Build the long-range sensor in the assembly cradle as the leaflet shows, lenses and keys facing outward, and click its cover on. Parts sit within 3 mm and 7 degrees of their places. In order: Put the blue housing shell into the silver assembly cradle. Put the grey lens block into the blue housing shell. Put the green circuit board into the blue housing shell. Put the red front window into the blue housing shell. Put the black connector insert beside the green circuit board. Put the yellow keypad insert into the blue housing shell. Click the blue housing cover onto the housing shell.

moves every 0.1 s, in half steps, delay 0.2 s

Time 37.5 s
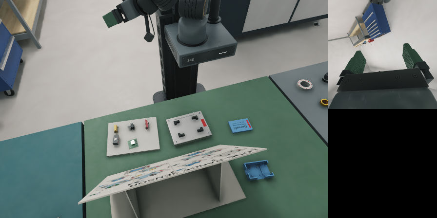C553 R454588417417547529458481411094e525533476

hold
R512498493500502496500
R529494484497504492500
R552506471495508486500
R574526459491512481500
R587540450490512477500
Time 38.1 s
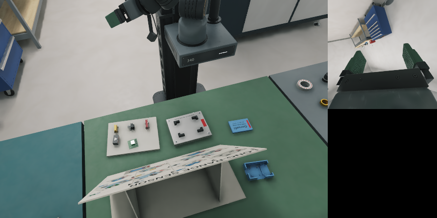C553 R458587415419550530456481412094e525533476

R591544448488514475500
R593544448486514473500
R593544446486514473500
R595544446486514475500
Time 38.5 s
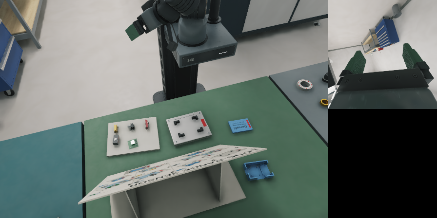C553 R477595404432565533444483419094e525534468

R595544446484516477500
R593544446484516477500
R593544446482516475500
R595542446482516475500
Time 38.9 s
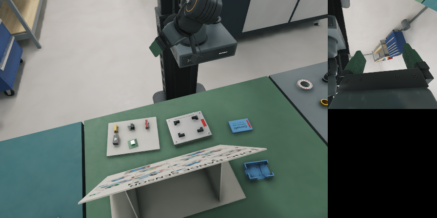C553 R497604393448579532433485427094e526537459

R595542446480514477500
R594544442479516479500
R592544442479516479500
R590544438479516479500
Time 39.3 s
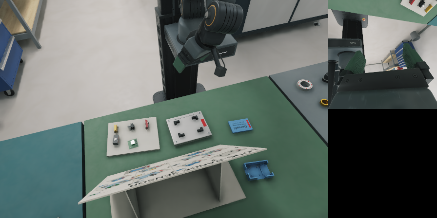C553 R517613381465590525423488437094e529540450

R586544434477516479500
R582546429475516480500
R575548423473518480500
R569550417473518480500
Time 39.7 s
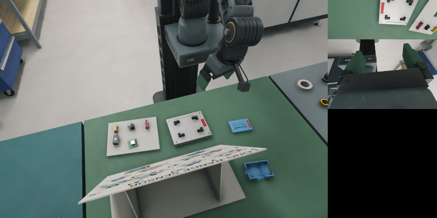C553 R538624366483598512414491450094e534546439

R563552414473518482500
R556552410471518482500
R550552407469518484500
R546552405469518484500
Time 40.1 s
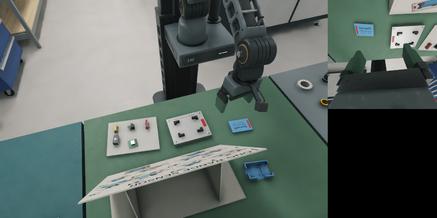C553 R551635348496600494407494464094e538555429

R546552405469518486500
R544552405467518488500
R544550405467518488500
R538546413471516490500
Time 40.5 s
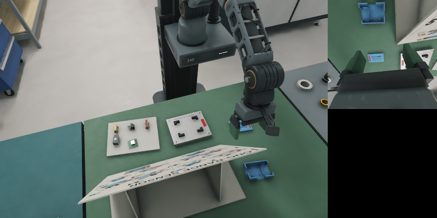C553 R560645330503597476403497476094e541563421

R531544428475514492500
R523538448480510495500
R514530467486506497500
R505520484
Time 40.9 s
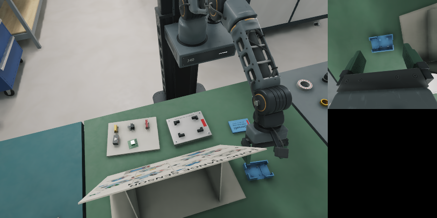C553 R568655313505590457401499488094e546581412

R500512494
R500506498
hold
hold
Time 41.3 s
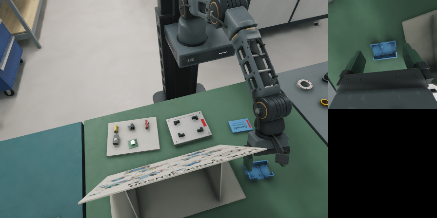C553 R569658311505589454401500489094e546584410

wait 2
R498518500
R498538500500500498500
R500548500
R500546500
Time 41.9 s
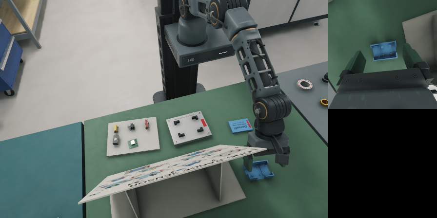C553 R569661311505588454401500489094e546586410

R500536502
R500526500
R500514500
R500508500
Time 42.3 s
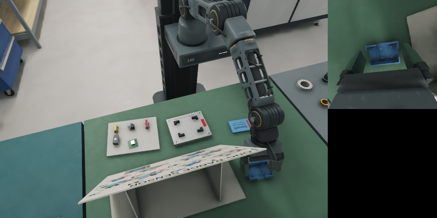C553 R569669311506588454401501489094e546589408

hold
hold
hold
hold
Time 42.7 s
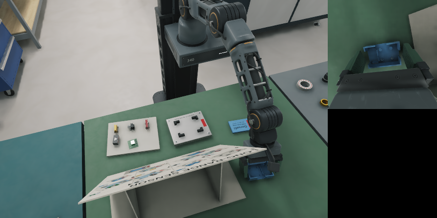C553 R569671311506588454401501489094e547591408

hold
R500500500500500500481
hold
hold
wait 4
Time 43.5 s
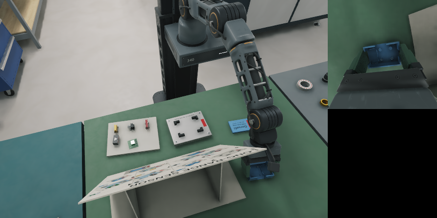C553 R569671311506588454401501489079e547591408

R500500500500500500494
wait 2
R498478506
R497458516502500498500
R491454547504498494500
R481466577507494491500
R470472592507494491500
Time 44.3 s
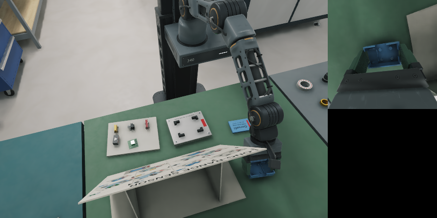C553 R569667312506588454401501489079e546586409

R458478593508494493500
R445484586506494496500
R435486578504492498500
R422492567502494500500
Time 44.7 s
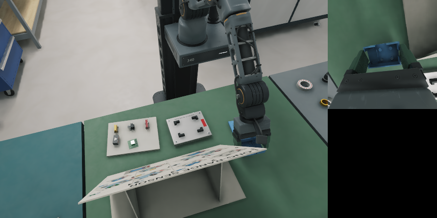C553 R563661330513590458401507486079e541566419

R411496556500494502500
R405500544498494504500
R400502537496494506500
R402504532494496506500
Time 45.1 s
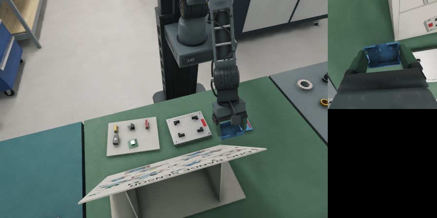C553 R547658345515590459402508481079e533555427

R406506530494496506500
R415506526494496506500
R431510521496496504500
R453512513
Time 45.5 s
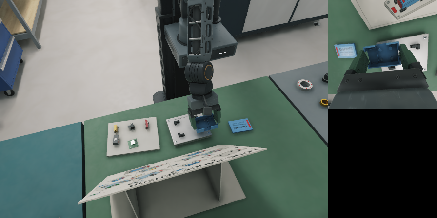C553 R524659353513589456403503477079e522551432

R472516508498498502500
R486514505
R496508502
R500502500
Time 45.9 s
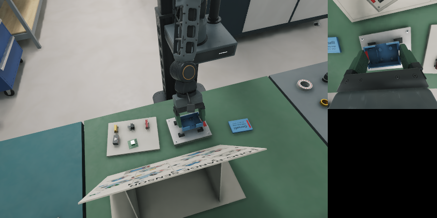C553 R515662356512588455403500475079e518552431

hold
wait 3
R498502498
R496504498500502500500
R496508498
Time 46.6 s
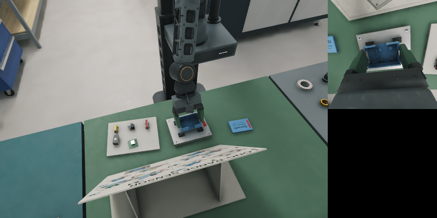C553 R515662356512588455403500475079e518552431

R498508498
R498508500498500500500
R500508500
R500510500
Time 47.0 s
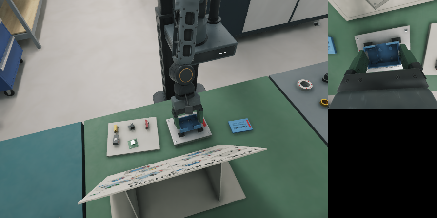C553 R514664355511588454403500476079e518553430

R500510500
R500508500
R500508500
R500506500
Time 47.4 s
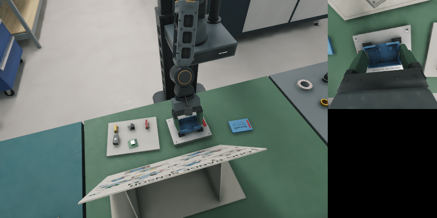C553 R514666355511588454403500476079e518554429

hold
hold
hold
R500500500500500500510
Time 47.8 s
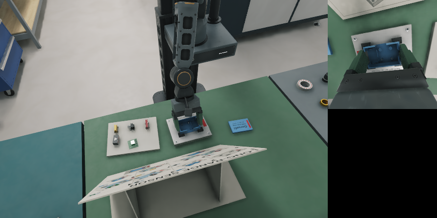C553 R514667355511588454403500476079e517555428

R500500500500500500504
hold
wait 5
R500474500
R498450500
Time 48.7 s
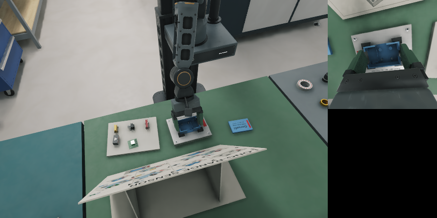C553 R514667355511588454403500476083e517555428

R490450501500502500500
R478466497
R455478491502504500500
R433484488502508500460
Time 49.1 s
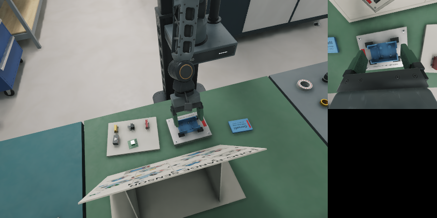C553 R513659355511588454403500476083e518551433

R413490488502510500460
R401492484500510502460
R397492483500510502500
R397494483500510500460
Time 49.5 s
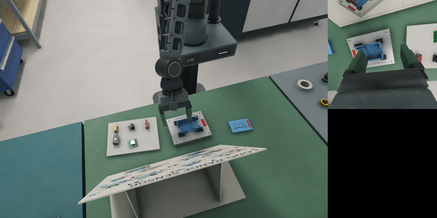C553 R500656353509588454402501481083e513551434

R397496485502510500465
R395498485502510502500
R397500485500512502500
R401504484500512500500
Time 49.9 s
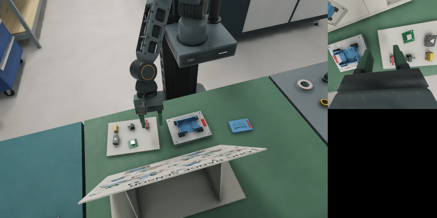C553 R477654350506589454401501488046e503556432

R411506486500510500500
R421506487500508502500
R433508488500506502500
R445512492500506500500
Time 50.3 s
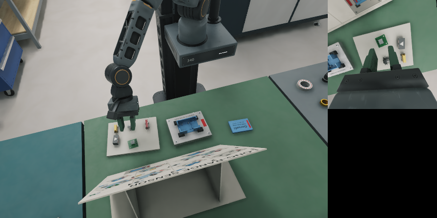C553 R456655347502589454400501496029e494564429

R464516494
R480516495
R492512499
R498508500
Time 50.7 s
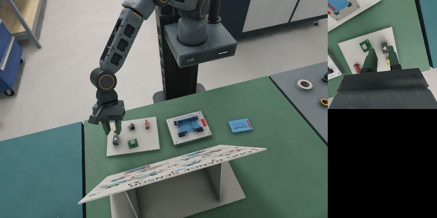C553 R444658345501589455400501500029e488571427

hold
hold
hold
hold
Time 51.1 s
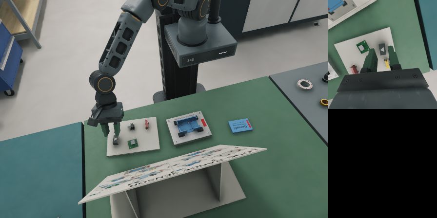C553 R443660345500589454400500500029e487573427

hold
R501510492500502500500
R503522486
R503532484
R501532490
R500526494
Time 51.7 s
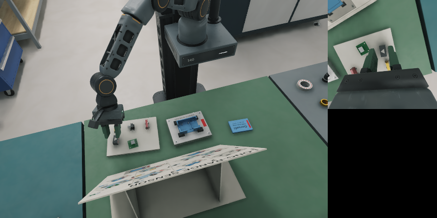C553 R444662343500589455400500500029e487574425

R500520498
hold
hold
R500500500
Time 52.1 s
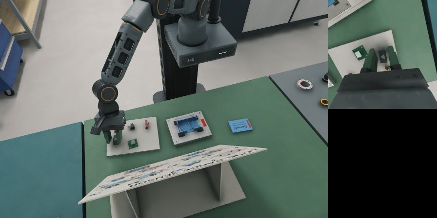C553 R444668341500589455400500501029e486579423

R500502500500500500484
hold
hold
hold
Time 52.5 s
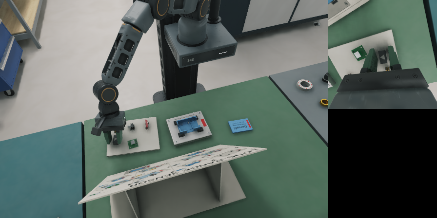C553 R444668342500589454400500501029e486579423

hold
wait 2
R500498500500500500495
hold
hold
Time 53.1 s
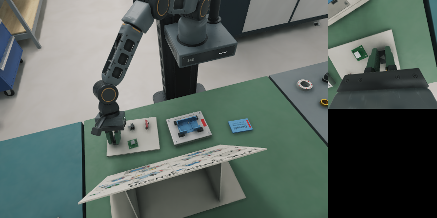C553 R444668342500589454400500501017e486579423

hold
R506480502
R516458503500498500500
R547454509500496500500
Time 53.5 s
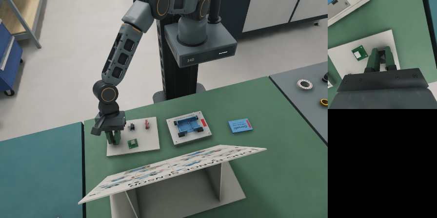C553 R444668342500589455400500501017e486579423

R579464515500492500500
R597470518500490500500
R601474519502490500500
R601480519502490500500
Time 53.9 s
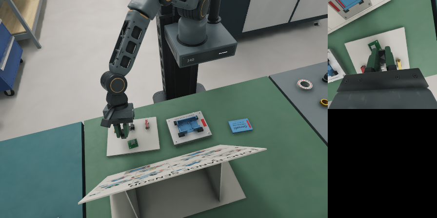C553 R456659344501589454400500496017e492569426

R603484519500490498500
R603488519500490498500
R603490519502490500500
R603494519502490500500
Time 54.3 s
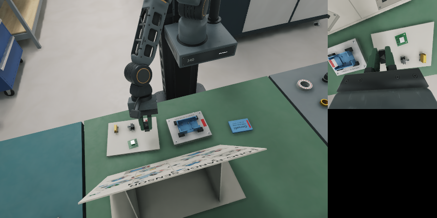C553 R478655348505589455401500489017e502558430

R603498519500490498500
R601504519500490498500
R599506520500490500500
R587508516500492500500
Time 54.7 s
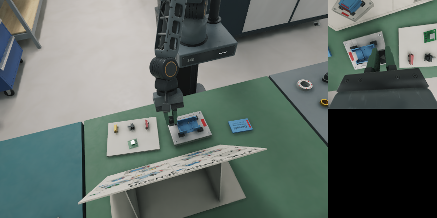C553 R500654352508589455402500482017e512551434

R571510513500494500500
R547514509500496498500
R528516506
R512512501500498500500
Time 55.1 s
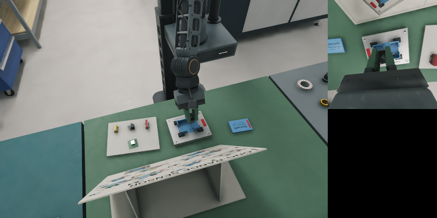C553 R518656355510589456403500477017e520549435

R504506500
hold
R500502500
hold
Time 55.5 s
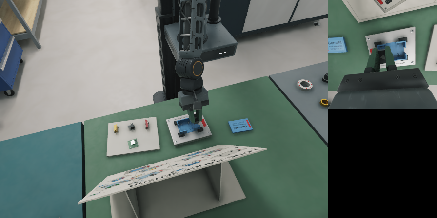C553 R520658356511589456403500476017e521550434

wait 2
R500502500
R500506500
R500510498
R500512498
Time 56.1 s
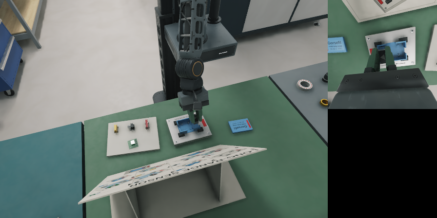C553 R520658356511589456403500476017e521550434

R500510500
R500510500498502500500
R500510500
R500512500
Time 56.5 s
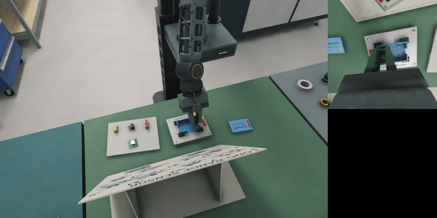C553 R520661355511589456403500476017e521551432

R500510500
R500510500
R500510500
R500510500
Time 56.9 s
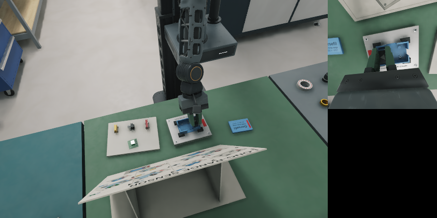C553 R520663356510589456403500477017e521552431

R500510500
R500508500
hold
hold
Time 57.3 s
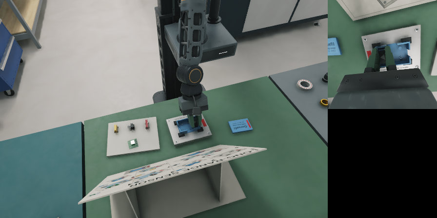C553 R520665356510589455403500477017e521553429

R500500500
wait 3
R500500500500500500510
R500500500500500500505
hold
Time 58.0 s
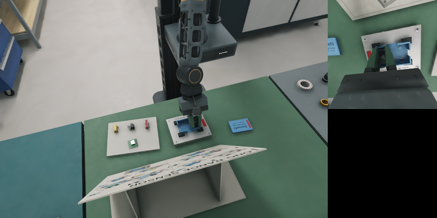C553 R520665356510589456403500477017e521553429

hold
hold
hold
R500482500
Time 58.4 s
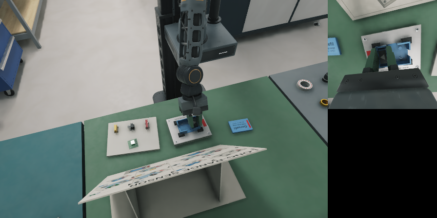C553 R520665356510589456403500477022e521553429

R498464500
R490462499
R478470495
R455480487500498500500
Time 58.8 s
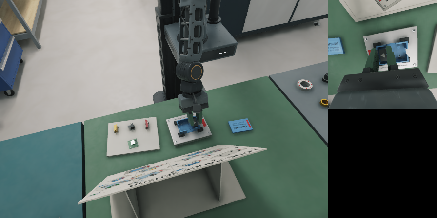C553 R520660356510589455403500477022e521551432

R433486480500498500504
R412492476502498500500
R402494472502496500500
R396496473500496500500
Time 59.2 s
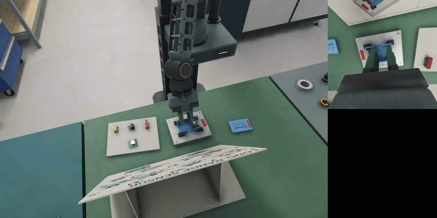C553 R509656352511589456403500476022e517551433

R396496473
R398498473500498502500
R402502472500496502500
R410506476
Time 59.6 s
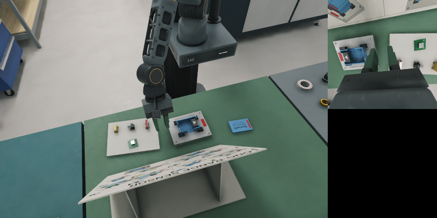C553 R486656347512589456404500474026e507556430

R418506479500498500500
R433508482
R447512485
R465518488
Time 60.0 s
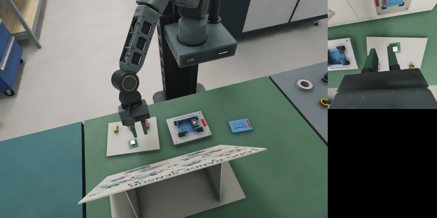C553 R468657342513589457404500471026e497565426

R480518493
R492514497
R498506500
R500502500
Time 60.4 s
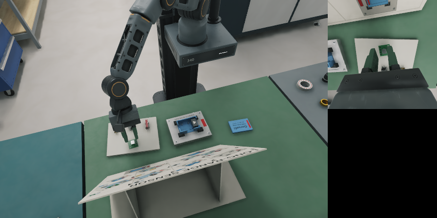C553 R461661340513589457404500471026e492572424

hold
R500500500500498500500
hold
hold
R502520494
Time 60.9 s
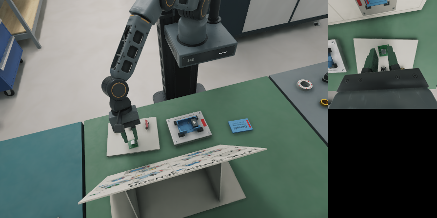C553 R461661340513589457404500471026e492572423

R503538490
R503542492500502498500
R502532496
R500518498
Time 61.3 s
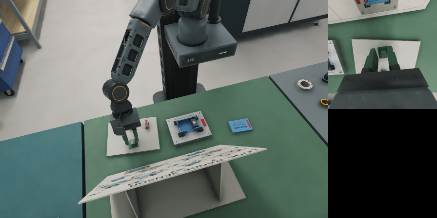C553 R461666338514589457404500470026e491576421

hold
hold
R500498502500500500484
hold
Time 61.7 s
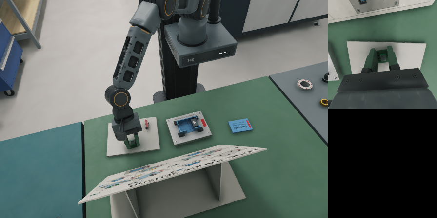C553 R461669338514589457404501471026e491578421

R500500500
hold
hold
R500500500500500500495
hold
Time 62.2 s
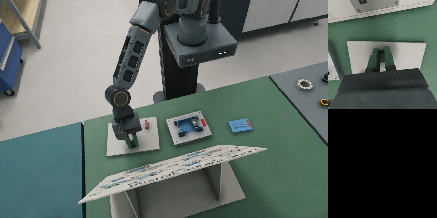C553 R461669338514589457404501471013e491578421

hold
R504478502500504500500
R512458503500510500500
R524458506500522500500
R533472510500532500500
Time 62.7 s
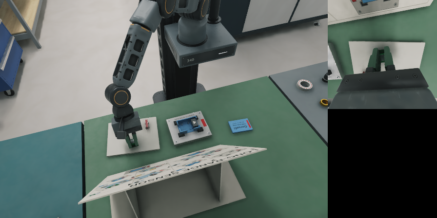C553 R462666338513589456404501473013e491577421

R537482512500538500500
R539484514500538500500
R539488514500538500500
R539488514500538500500
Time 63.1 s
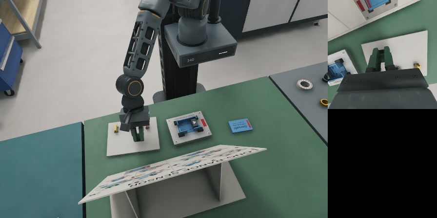C553 R469661340502589454400501497013e498567424

R539490514500538500500
R539490514502540500500
R539492514502540500500
R539492514500540500500
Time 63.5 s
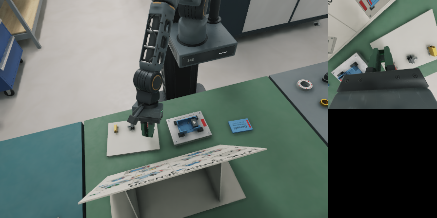C553 R477658343489589456403501525013e505560427

R537494514500540500500
R537494514500540500500
R539496514500540500500
R539494514500540500500
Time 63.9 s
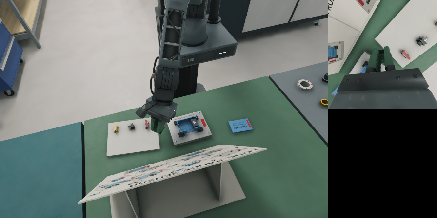C553 R487656347476589462416500555013e514556428

R539496515500540500500
R539500515500540500500
R539502515500540500500
R539502515500540500500
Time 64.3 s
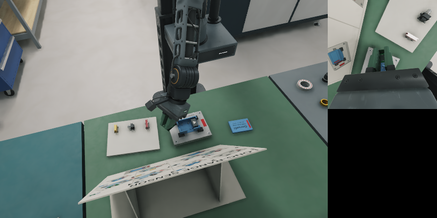C553 R494656349467589469433500574013e519555428

R539502515500538500500
R539504515500536500500
R535508514500534500500
R531510510500528500500
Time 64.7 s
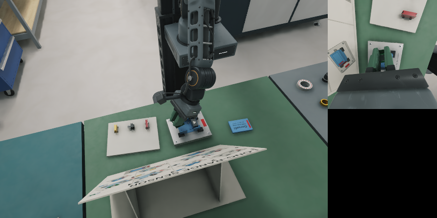C553 R503656353459589480457500590013e525555427

R522512507500520500500
R514514505500512500500
R506512504500506500500
R502506502500502498500
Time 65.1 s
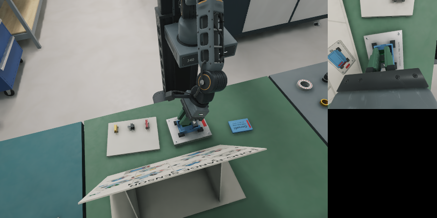C553 R509658355456589488474500597013e529557425

hold
R500502500500500500500
hold
hold
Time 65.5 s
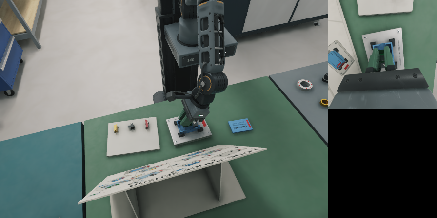C553 R509660355456589489476500597013e529558424

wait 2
R500504500
R500508500498500502500
R500512498
R500510500
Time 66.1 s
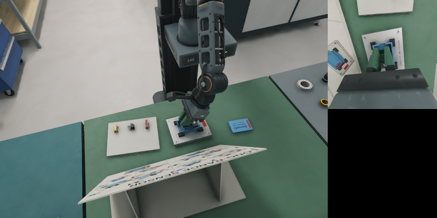C553 R509660355456589489476500597013e529558424

R500508500
R500508500
R500510500
R500510500
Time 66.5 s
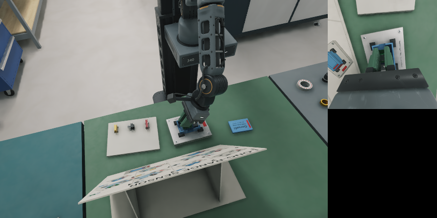C553 R509662355455589488476501597013e529559423

R500510500
R500510500
R500510500
R500508500
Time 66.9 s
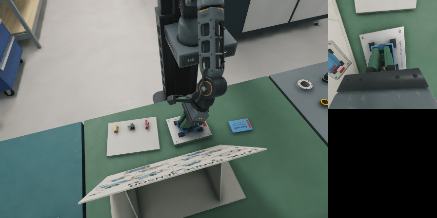C553 R509665355455589489476500597013e529561422

R500506500
hold
hold
R500500500
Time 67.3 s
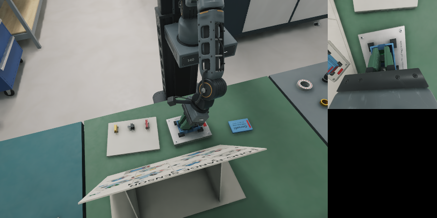C553 R509666355455589488476500597013e529561421

hold
hold
hold
R500500500500500500510
R500500500500500500505
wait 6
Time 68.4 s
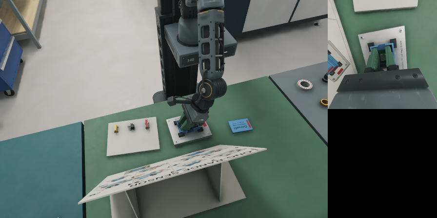C553 R509666355455589488476500597018e529561421

R500480500
R500462500
R496460502500496500500
R490472503502490500500
R482480501502482500500
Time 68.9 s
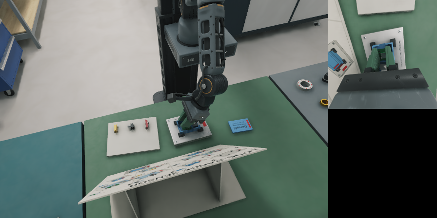C553 R509660355455589488475501597018e529558424

R476486500500476500503
R472490502500470500500
R470492500500464500500
R468494502502464498500
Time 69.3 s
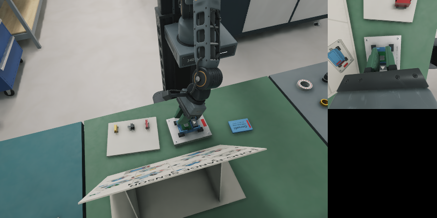C553 R505657355458589482462500592019e527555427

R468494502502464498500
R468494502500464500500
R468494502500464500500
R468496502502464500500
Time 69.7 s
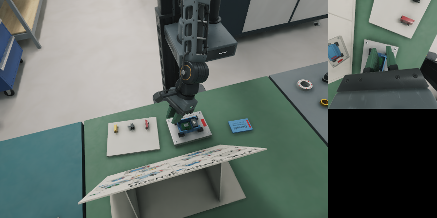C553 R498655356465589472438500579021e523552430

R468496504502464498500
R468496504502462498500
R468498504502462500500
R470500504502462500500
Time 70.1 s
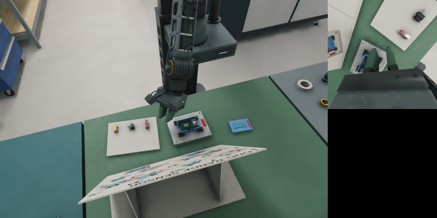C553 R492654356474590464419501559021e518550434

R470500504502462500500
R468500504500462500500
R470502502500462500500
R470502502502464500500
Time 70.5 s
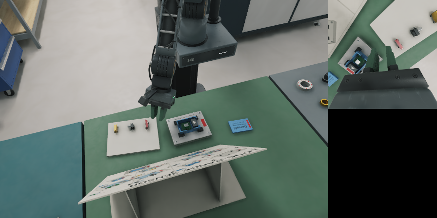C553 R485654357485590459406500535021e513550435

R470502504502464500500
R474502504500466500500
R476504504500470500500
R480508503500474500500
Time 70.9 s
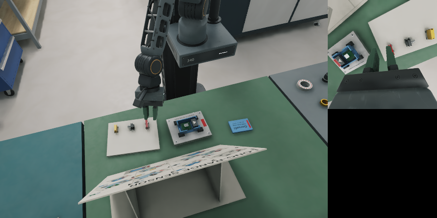C553 R477655358497590457400500507021e506552436

R484510503500480500500
R488512501500486500500
R492516501500490500500
R496512500
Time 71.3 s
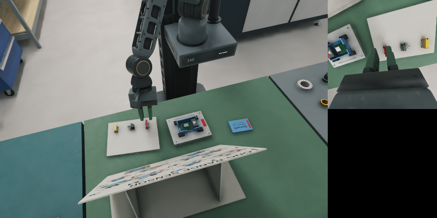C553 R474656359504590457400500492021e503553435

R498506500
hold
hold
hold
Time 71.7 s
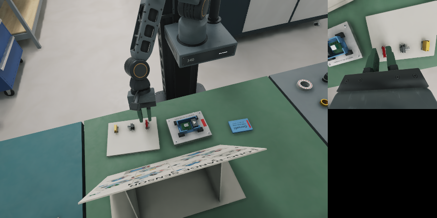C553 R473658359505590458401500489021e501555434

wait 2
R500520494
R499538488
R499542490502502500500
R502532496
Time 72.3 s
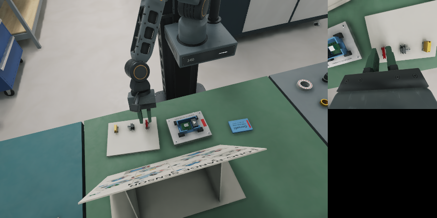C553 R473663357505590458401500489021e500558432

R502516500
hold
hold
R500500500500500500486
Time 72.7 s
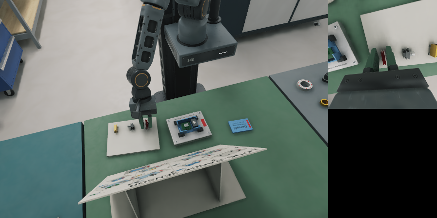C553 R473667357505591458401500490021e499560430

hold
hold
hold
hold
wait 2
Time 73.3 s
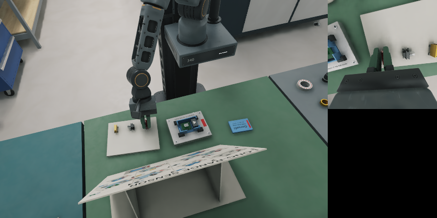C553 R473667357505591458401500490007e499560430

hold
R504480500500500500497
R514460501
R542454499500496500500
R572460497500494500500
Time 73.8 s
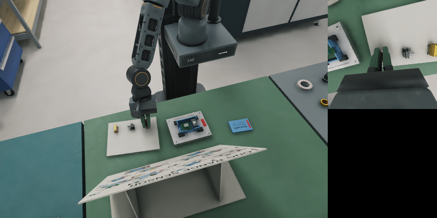C553 R474664357505591458401500490007e500559430

R590468496500492500500
R598476498500492500500
R600482498500492500500
R600488498500492500500
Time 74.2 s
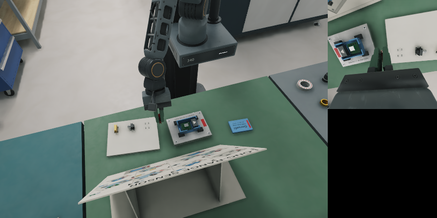C553 R492656356506591458401500485007e510551435

R598492498500492500500
R592498498500492498500
R580504499500492498500
R566510498500494500500
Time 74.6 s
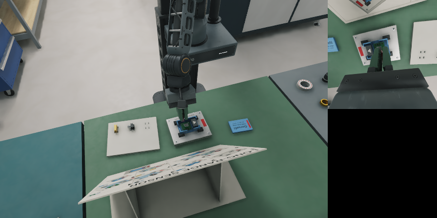C553 R513654356509591459402500479007e519548436

R546514497
R526516498500498500500
R510512499
R504508500
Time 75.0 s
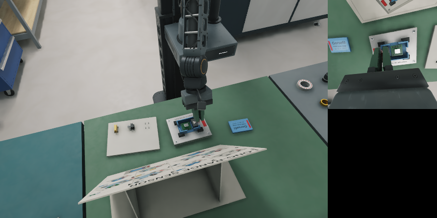C553 R523657355510591459403500476007e523549434

hold
hold
R498500500500500498500
hold
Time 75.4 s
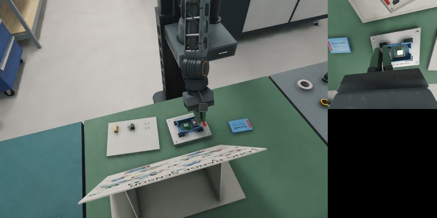C553 R524658355510591459403500476007e524550433

hold
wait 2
R500502500
R498506500
R498508500
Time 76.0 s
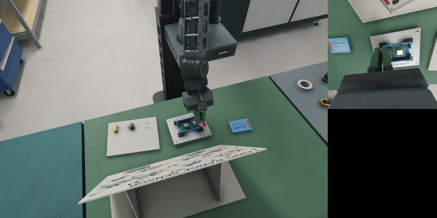C553 R524658355511591459403500476007e523550433

R500510500
R500510500
R500510500
R500510500
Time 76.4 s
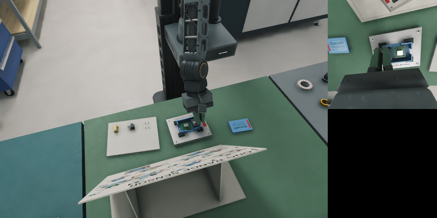C553 R524660355511591459403500476007e523551432

R500510500
R500510500
R500510500
hold
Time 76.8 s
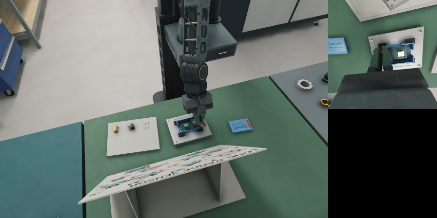C553 R524662355511591459403500476007e523552431

R500502500
R500500500500500498500
hold
hold
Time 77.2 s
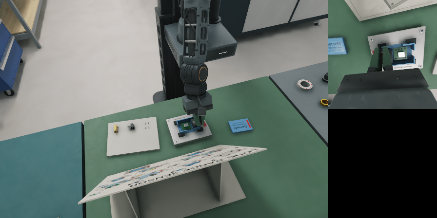C553 R524663355511591459403501476007e523552430

R500500500500500500505
hold
hold
hold
hold
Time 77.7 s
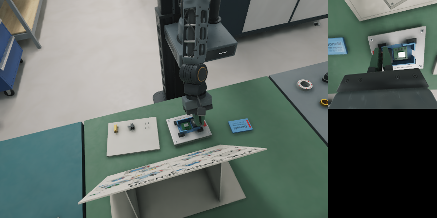C553 R524663355511591459403501476011e523552430

hold
R500492500
R498482500
R492476501
R482476501
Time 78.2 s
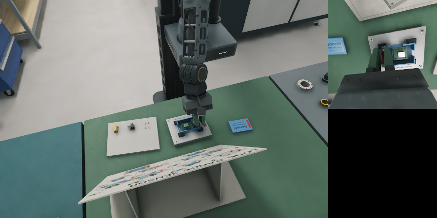C553 R524662355511591459403501476012e523552430

R460480501500502500500
R436484502500504500526
R418490503500506500500
R406492504500506500500
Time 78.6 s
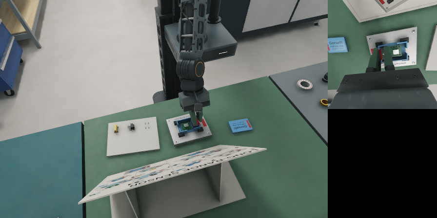C553 R519657355511590459403501476012e521550433

R402494502498506502500
R400494502
R400496502500506502500
R400500504500506500500
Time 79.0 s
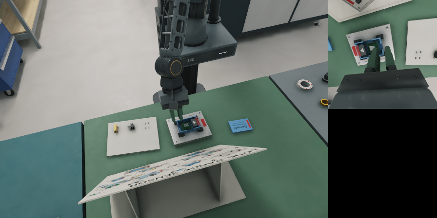C553 R500656356509590458402501481021e513550435

R402502504500506500500
R406504504500506502500
R416504503498506502500
R426506503
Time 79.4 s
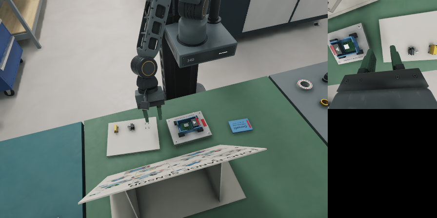C553 R479655357508590457401501484038e504553435

R438510502500504500500
R450514501
R468516500
R482516501
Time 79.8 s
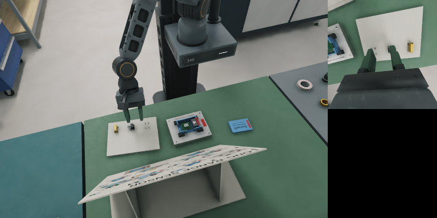C553 R462657358506590457401501487038e496558434

R492510501
R498506500
hold
hold
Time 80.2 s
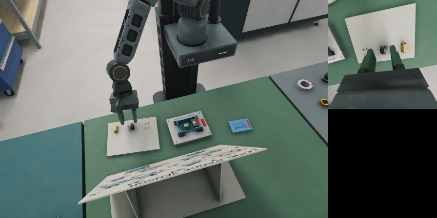C553 R457660358506590457401500488038e493561433

hold
R500500500
hold
R500500500500502500500
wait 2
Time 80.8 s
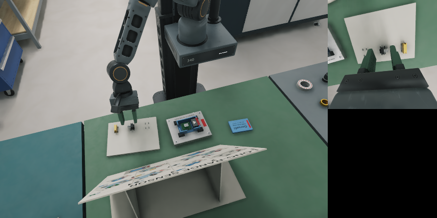C553 R457660358506590457401500488038e493561433

R499520492498502500500
R499538486498504500500
R499542488
R500532496
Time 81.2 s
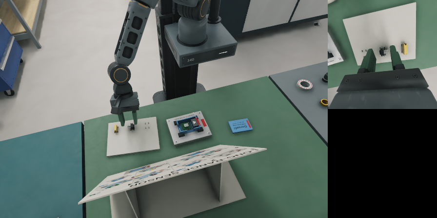C553 R457663357505590456401500490038e492562432

R500518500
hold
hold
R500500500500500500483
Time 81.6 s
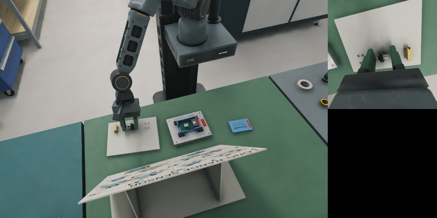C553 R457669356504590456400500491038e491566429

hold
hold
hold
hold
hold
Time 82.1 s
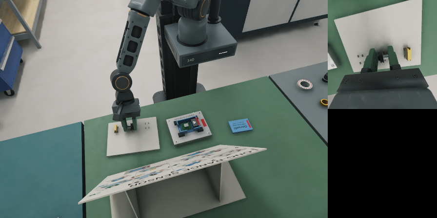C553 R457669356504590456400500491025e491566429

R500500500500500500495
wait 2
R506476500
R518454499500498500500
R552448497500496500500
R584458493500492500500
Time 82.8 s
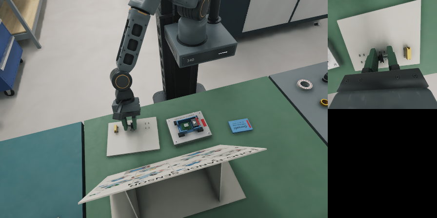C553 R458665356504590456400500490025e491565430

R604468489500490500500
R610476491502490498500
R610484491502490498500
R606492489500490498500
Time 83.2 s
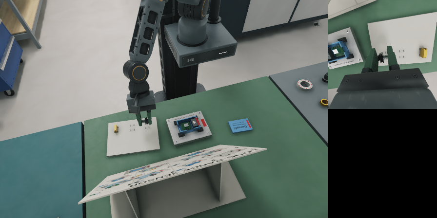C553 R476657354507590456401500485025e501557432

R596500492500490498500
R580506493500492500500
R554512495500494500500
R530518496
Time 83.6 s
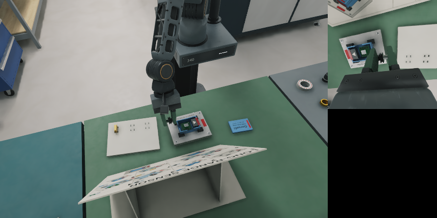C553 R500656352510590457403501477025e512552432

R514514499
R504508500
hold
R498502500
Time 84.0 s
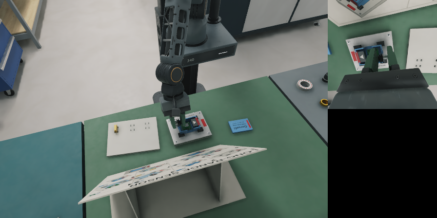C553 R504659351511590458403501476025e514553431

hold
R500500500
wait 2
R500502498
R502506496
R502510496498502500500
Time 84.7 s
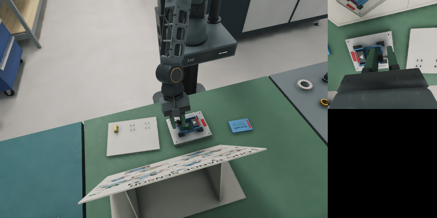C553 R504659351511590457403501476025e514554430

R502510498
R500510502
R500510500
R500512500
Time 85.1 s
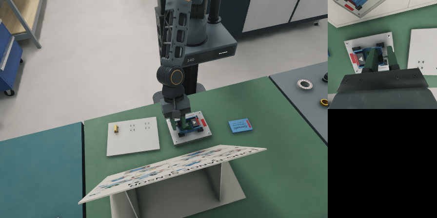C553 R504661351511589457403501477025e514555429

R500512500
R500510500
R500510500
R500510500
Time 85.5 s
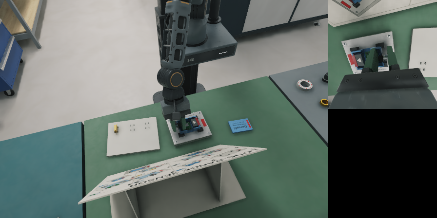C553 R504664351511589457403500477025e513556428

R500510500
R500508500
hold
hold
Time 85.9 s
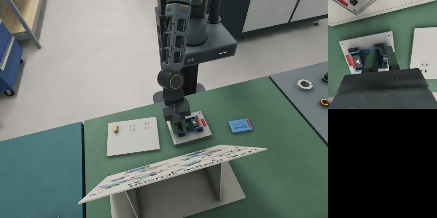C553 R504666351511590457403501477025e513557427

R500502500500500500510
R500502500500500500505
hold
R500500500
hold
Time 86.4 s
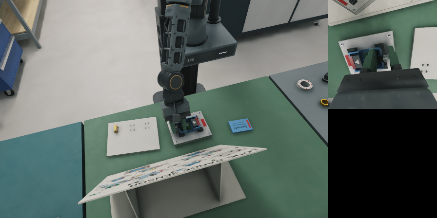C553 R504666351511590457403501477034e513557427

hold
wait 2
R500478500
R498460500
R490458503
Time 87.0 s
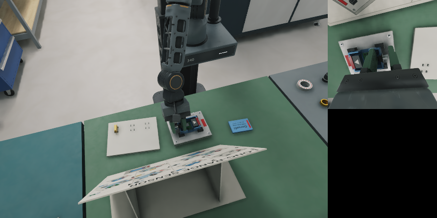C553 R504666351511589457403500477030e513557427

R478468503500502500500
R454476503
R428482505500504500490
R408488508500506500500
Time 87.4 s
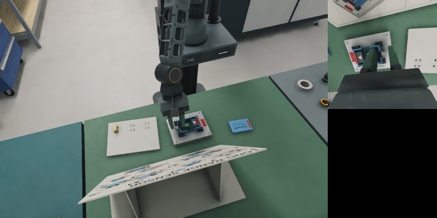C553 R501658351510589456403500478030e512553432

R396490511500506500500
R392492511500506500500
R392494509500506502500
R394498509500506502500
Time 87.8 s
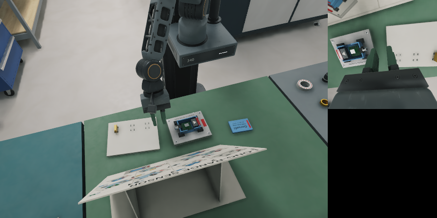C553 R484655353509589456402501481020e505554433

R396500509500506500500
R404504510500506500500
R414506508500506502500
R430508507
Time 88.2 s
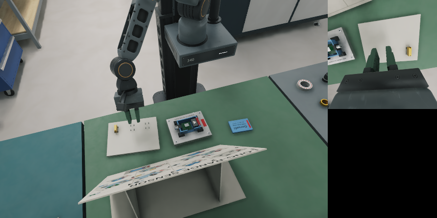C553 R458654355507589456401501486020e493560434

R442512506498504500500
R462516504
R478518501
R490514499
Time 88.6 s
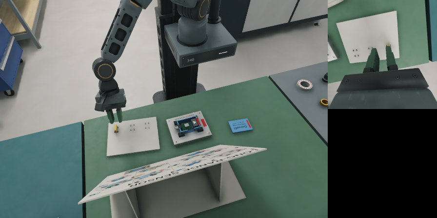C553 R445656357506589455401500488020e487564433

hold
R502502500
hold
hold
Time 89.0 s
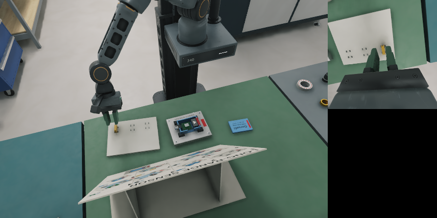C553 R442659357505589455401500489020e485567433

hold
hold
R499520492
R499538486500502500500
R501542490
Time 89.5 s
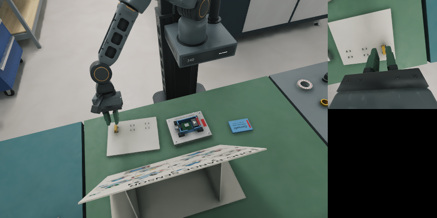C553 R442659357505589455401500489020e485567433

R500532496
R500518500
R500506500
hold
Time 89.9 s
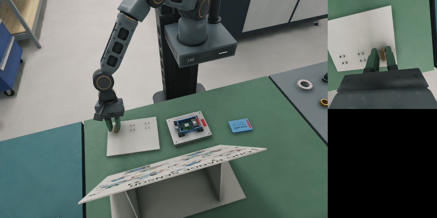C553 R442668355505589455401500490020e484572430

R500500502500500500487
hold
R500500500
hold
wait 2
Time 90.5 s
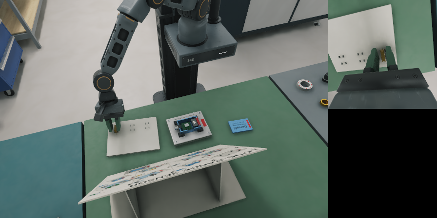C553 R442668355505589455401500490019e484572430

R500500500500500500497
hold
hold
hold
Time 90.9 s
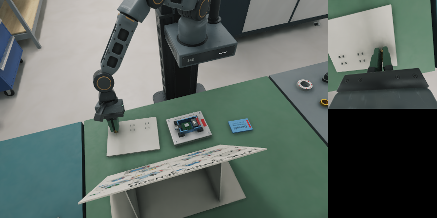C553 R442668355505589455401500490007e484572430

R508478499500496500500
R520456499500486500500
R552452497500466500500
R582464493500448500500
R600472492500438500500
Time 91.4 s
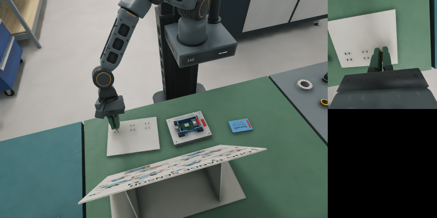C553 R445662355508589455402500482007e485569431

R602476493500436500500
R602482493502434500500
R602484493502434498500
R600488494500436498500
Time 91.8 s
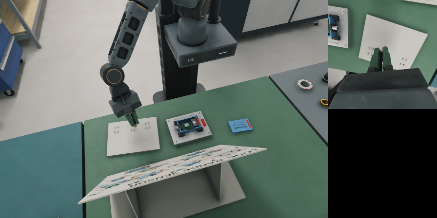C553 R466656353527589463419500441007e492564430

R598490496500436500500
R598494496500434500500
R598498496502434498500
R596504496502436498500
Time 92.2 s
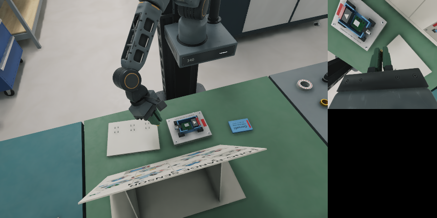C553 R490653352542589483462500407007e500564425

R592506496500438500500
R582508497500446500500
R568510498500456500500
R548514499500468498500
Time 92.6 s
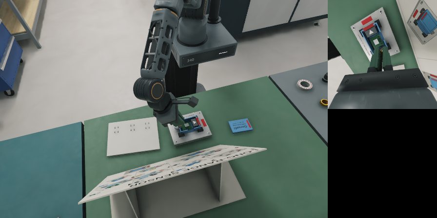C553 R508654351545589501502500400007e507566421

R530516500500480498500
R514512499500490500500
R504506500
R500504500
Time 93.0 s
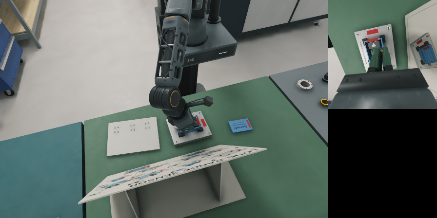C553 R517657350545589511523500403007e512570417

hold
hold
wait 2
R500502500
R502506500500500498500
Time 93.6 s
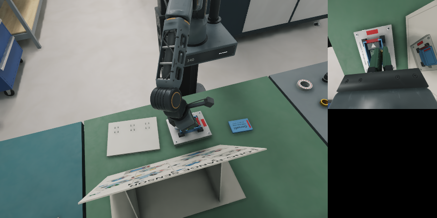C553 R517658350544589511524500403007e512571416

R502510502
R502510502
R500510500
R500512500
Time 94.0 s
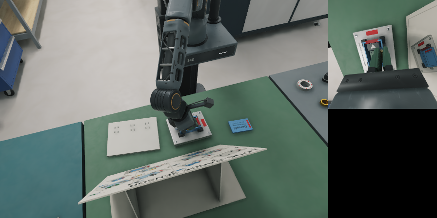C553 R517659351545589511524500403007e512571416

R500512500
R500512500
R500510500
R500510500
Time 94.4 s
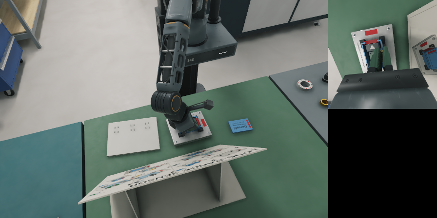C553 R518662351545589511524500403007e512572415

R500510500
R500510500
R500510500
hold
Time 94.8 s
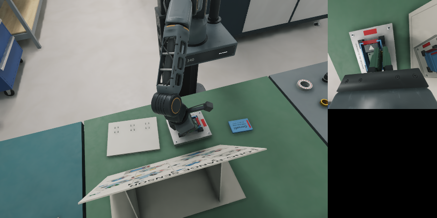C553 R518664351545589511524500403007e512574415

hold
R500502500500500500505
hold
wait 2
R500500500
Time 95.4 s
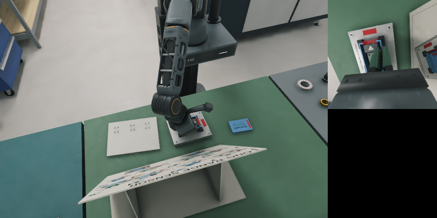C553 R518665351545589511524500403009e511574414

hold
hold
R500482500
R500466500
R506464502500504500500
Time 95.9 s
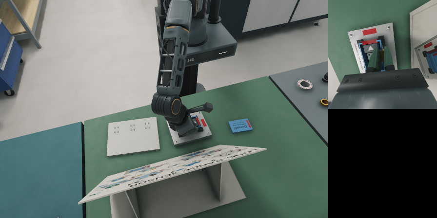C553 R518665351545589511524500403012e511574414

R512474501500510500500
R520482501500520500500
R528488502500528500540
R536492504500532500540
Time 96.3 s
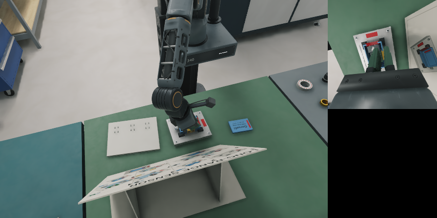C553 R519658351545589509519500402012e512570417

R538496504500536502540
R538498502500538502540
R540498503500538500540
R540498503500538500540
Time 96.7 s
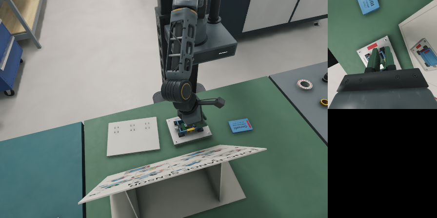C553 R527657351545589497493500400020e516564420

R538498504500538500540
R538498504500538500540
R538500504500538502540
R538500504500538502500
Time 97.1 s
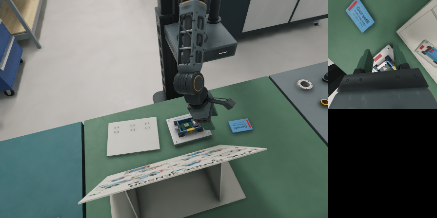C553 R535657352542589485465500406056e520558424

R538500504500538500500
R536502504500538500500
R536502504500538500500
R538502504500538502500
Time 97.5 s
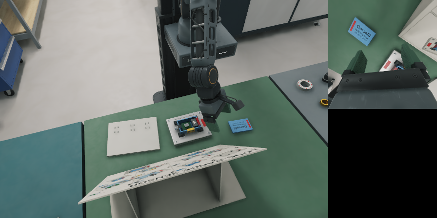C553 R543657353536590474440500420091e526554428

R538504506502538502500
R536504506500538500500
R536504506500538500500
R536504504502538500500
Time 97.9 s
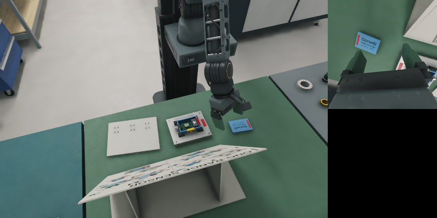C553 R552658354524590464418500443091e533552431

R536506504502538500500
R532508506502536500500
R528508506500532500500
R524510502500526500500
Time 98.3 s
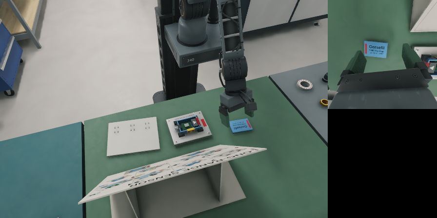C553 R559659354515590460407500465091e538552432

R520512503500522500500
R512514501500518500500
R508516501500512500500
R504512502
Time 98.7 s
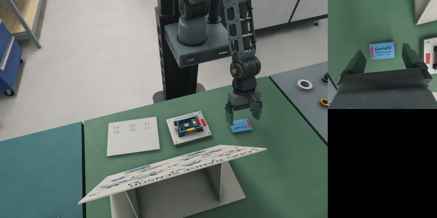C553 R564661355507590458401500483091e543553431

R502506500
hold
R500502500
hold
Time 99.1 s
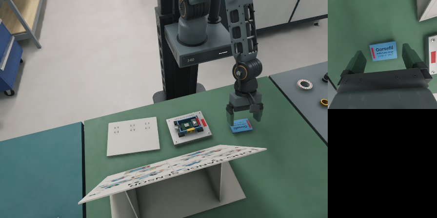C553 R565663356506591458401500486091e544554430

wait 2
R502520494
R501540490502500500500
R501544490
R502532494
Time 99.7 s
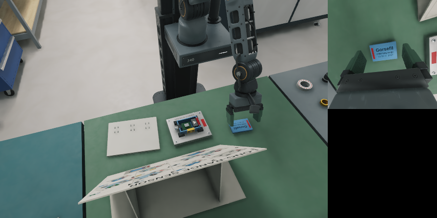C553 R565666355506591458401500486091e545557428

R500516498
R500506500
hold
R500500502500500498479
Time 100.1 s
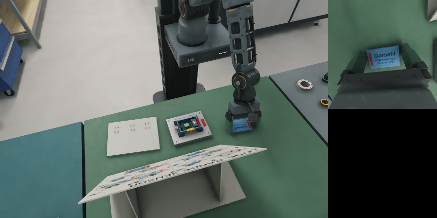C553 R565672354506591459401500486091e546560425

hold
hold
hold
hold
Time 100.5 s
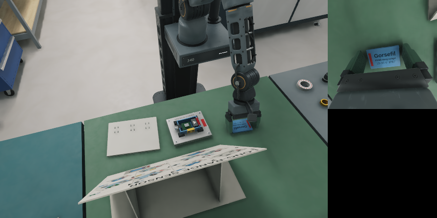C553 R565672354507591459401501486091e545560425

hold
hold
hold
R496478500
R486458501
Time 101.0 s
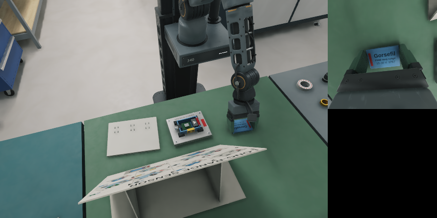C553 R565672354507591459401501486079e545560425

R460448501500498500500
R432452498500496500500
R412458498500494500500
R406466498500494500500
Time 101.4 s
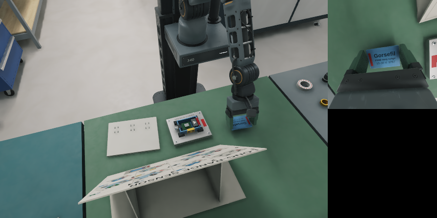C553 R561665354507591459401501485079e542555429

R402474498500494500500
R402480498500494502500
R402486498500494502500
R406494498500494500500
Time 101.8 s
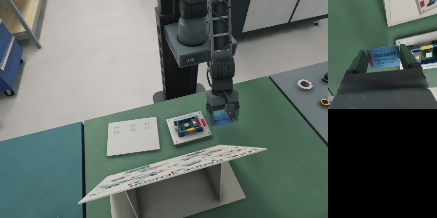C553 R542657354509591459402501481079e532550433

R418502497500496500500
R432510498500496502500
R454516499
R474518500
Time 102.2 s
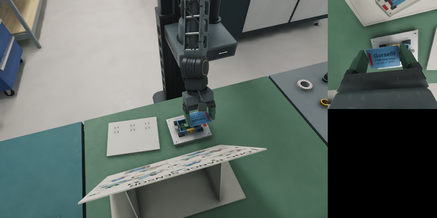C553 R520656353511591459403501477079e521550433

R490512499
R498506500
R500504500
hold
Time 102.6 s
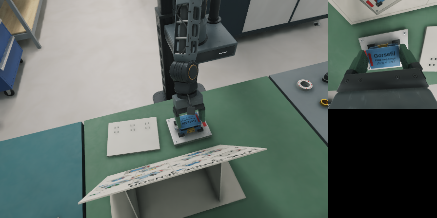C553 R515659353510591459403500476079e519552431

hold
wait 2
R498502500
R498506498
R498510498
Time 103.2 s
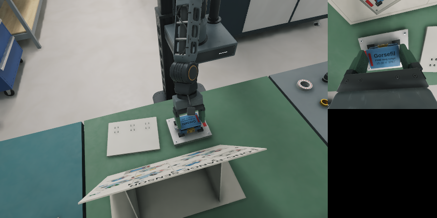C553 R515659353510591459403500476079e519552431

R500510498
R500510500
R500512500
R500512502
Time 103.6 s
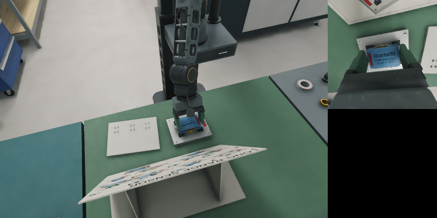C553 R515661353510591459403500476079e519553430

R500512500
R500516500
R500522500
R500526500
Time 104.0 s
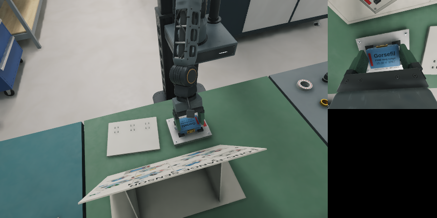C553 R515662353510591459403500477079e519554429

R500500498
hold
hold
hold
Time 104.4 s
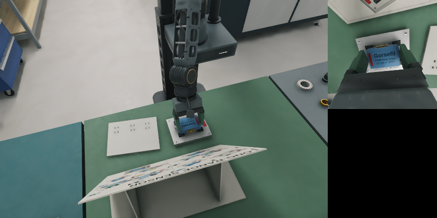C553 R515662353510591460403501477079e519554429

hold
hold
R500500500500500500511
hold
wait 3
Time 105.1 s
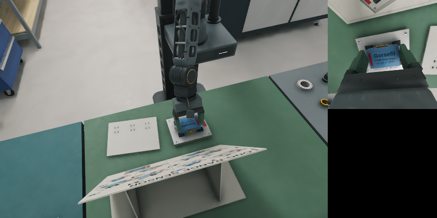C553 R515662353510591460403501477079e519554429

hold
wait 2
R500482502
R500460506
R501440522
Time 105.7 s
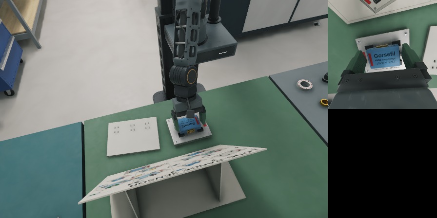C553 R515662353510591459403501477090e519554429

R502430536
R503428548
R505434554
R505444550
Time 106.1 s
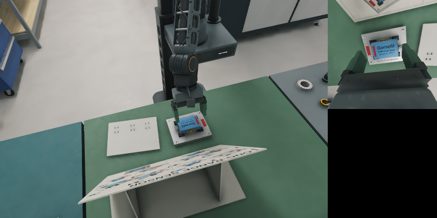C553 R515651357510591459403500476090e520547438

R505454542
R502466530
R501476522
R501488512
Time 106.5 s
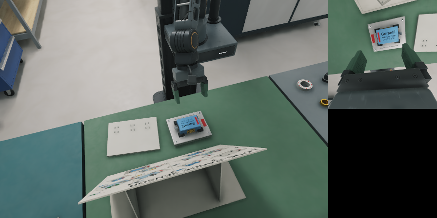C553 R516638367510591459403501476090e522539453

hold
hold
hold
hold
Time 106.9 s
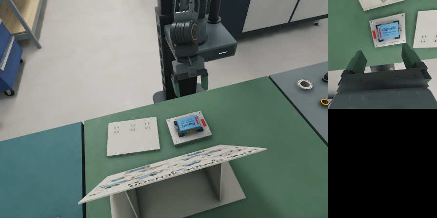C553 R516635370510591459403501476090e523537457

hold
hold
hold
hold
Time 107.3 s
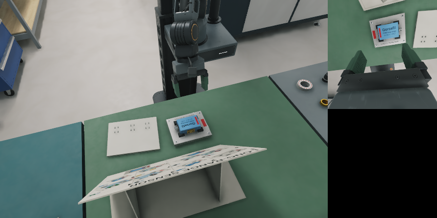C553 R516635370511591459403501476090e523537457

hold
hold
hold
hold
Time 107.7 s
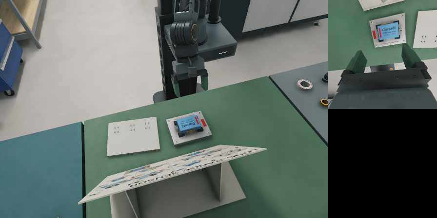C553 R516635370511591459403501476090e523537457

done
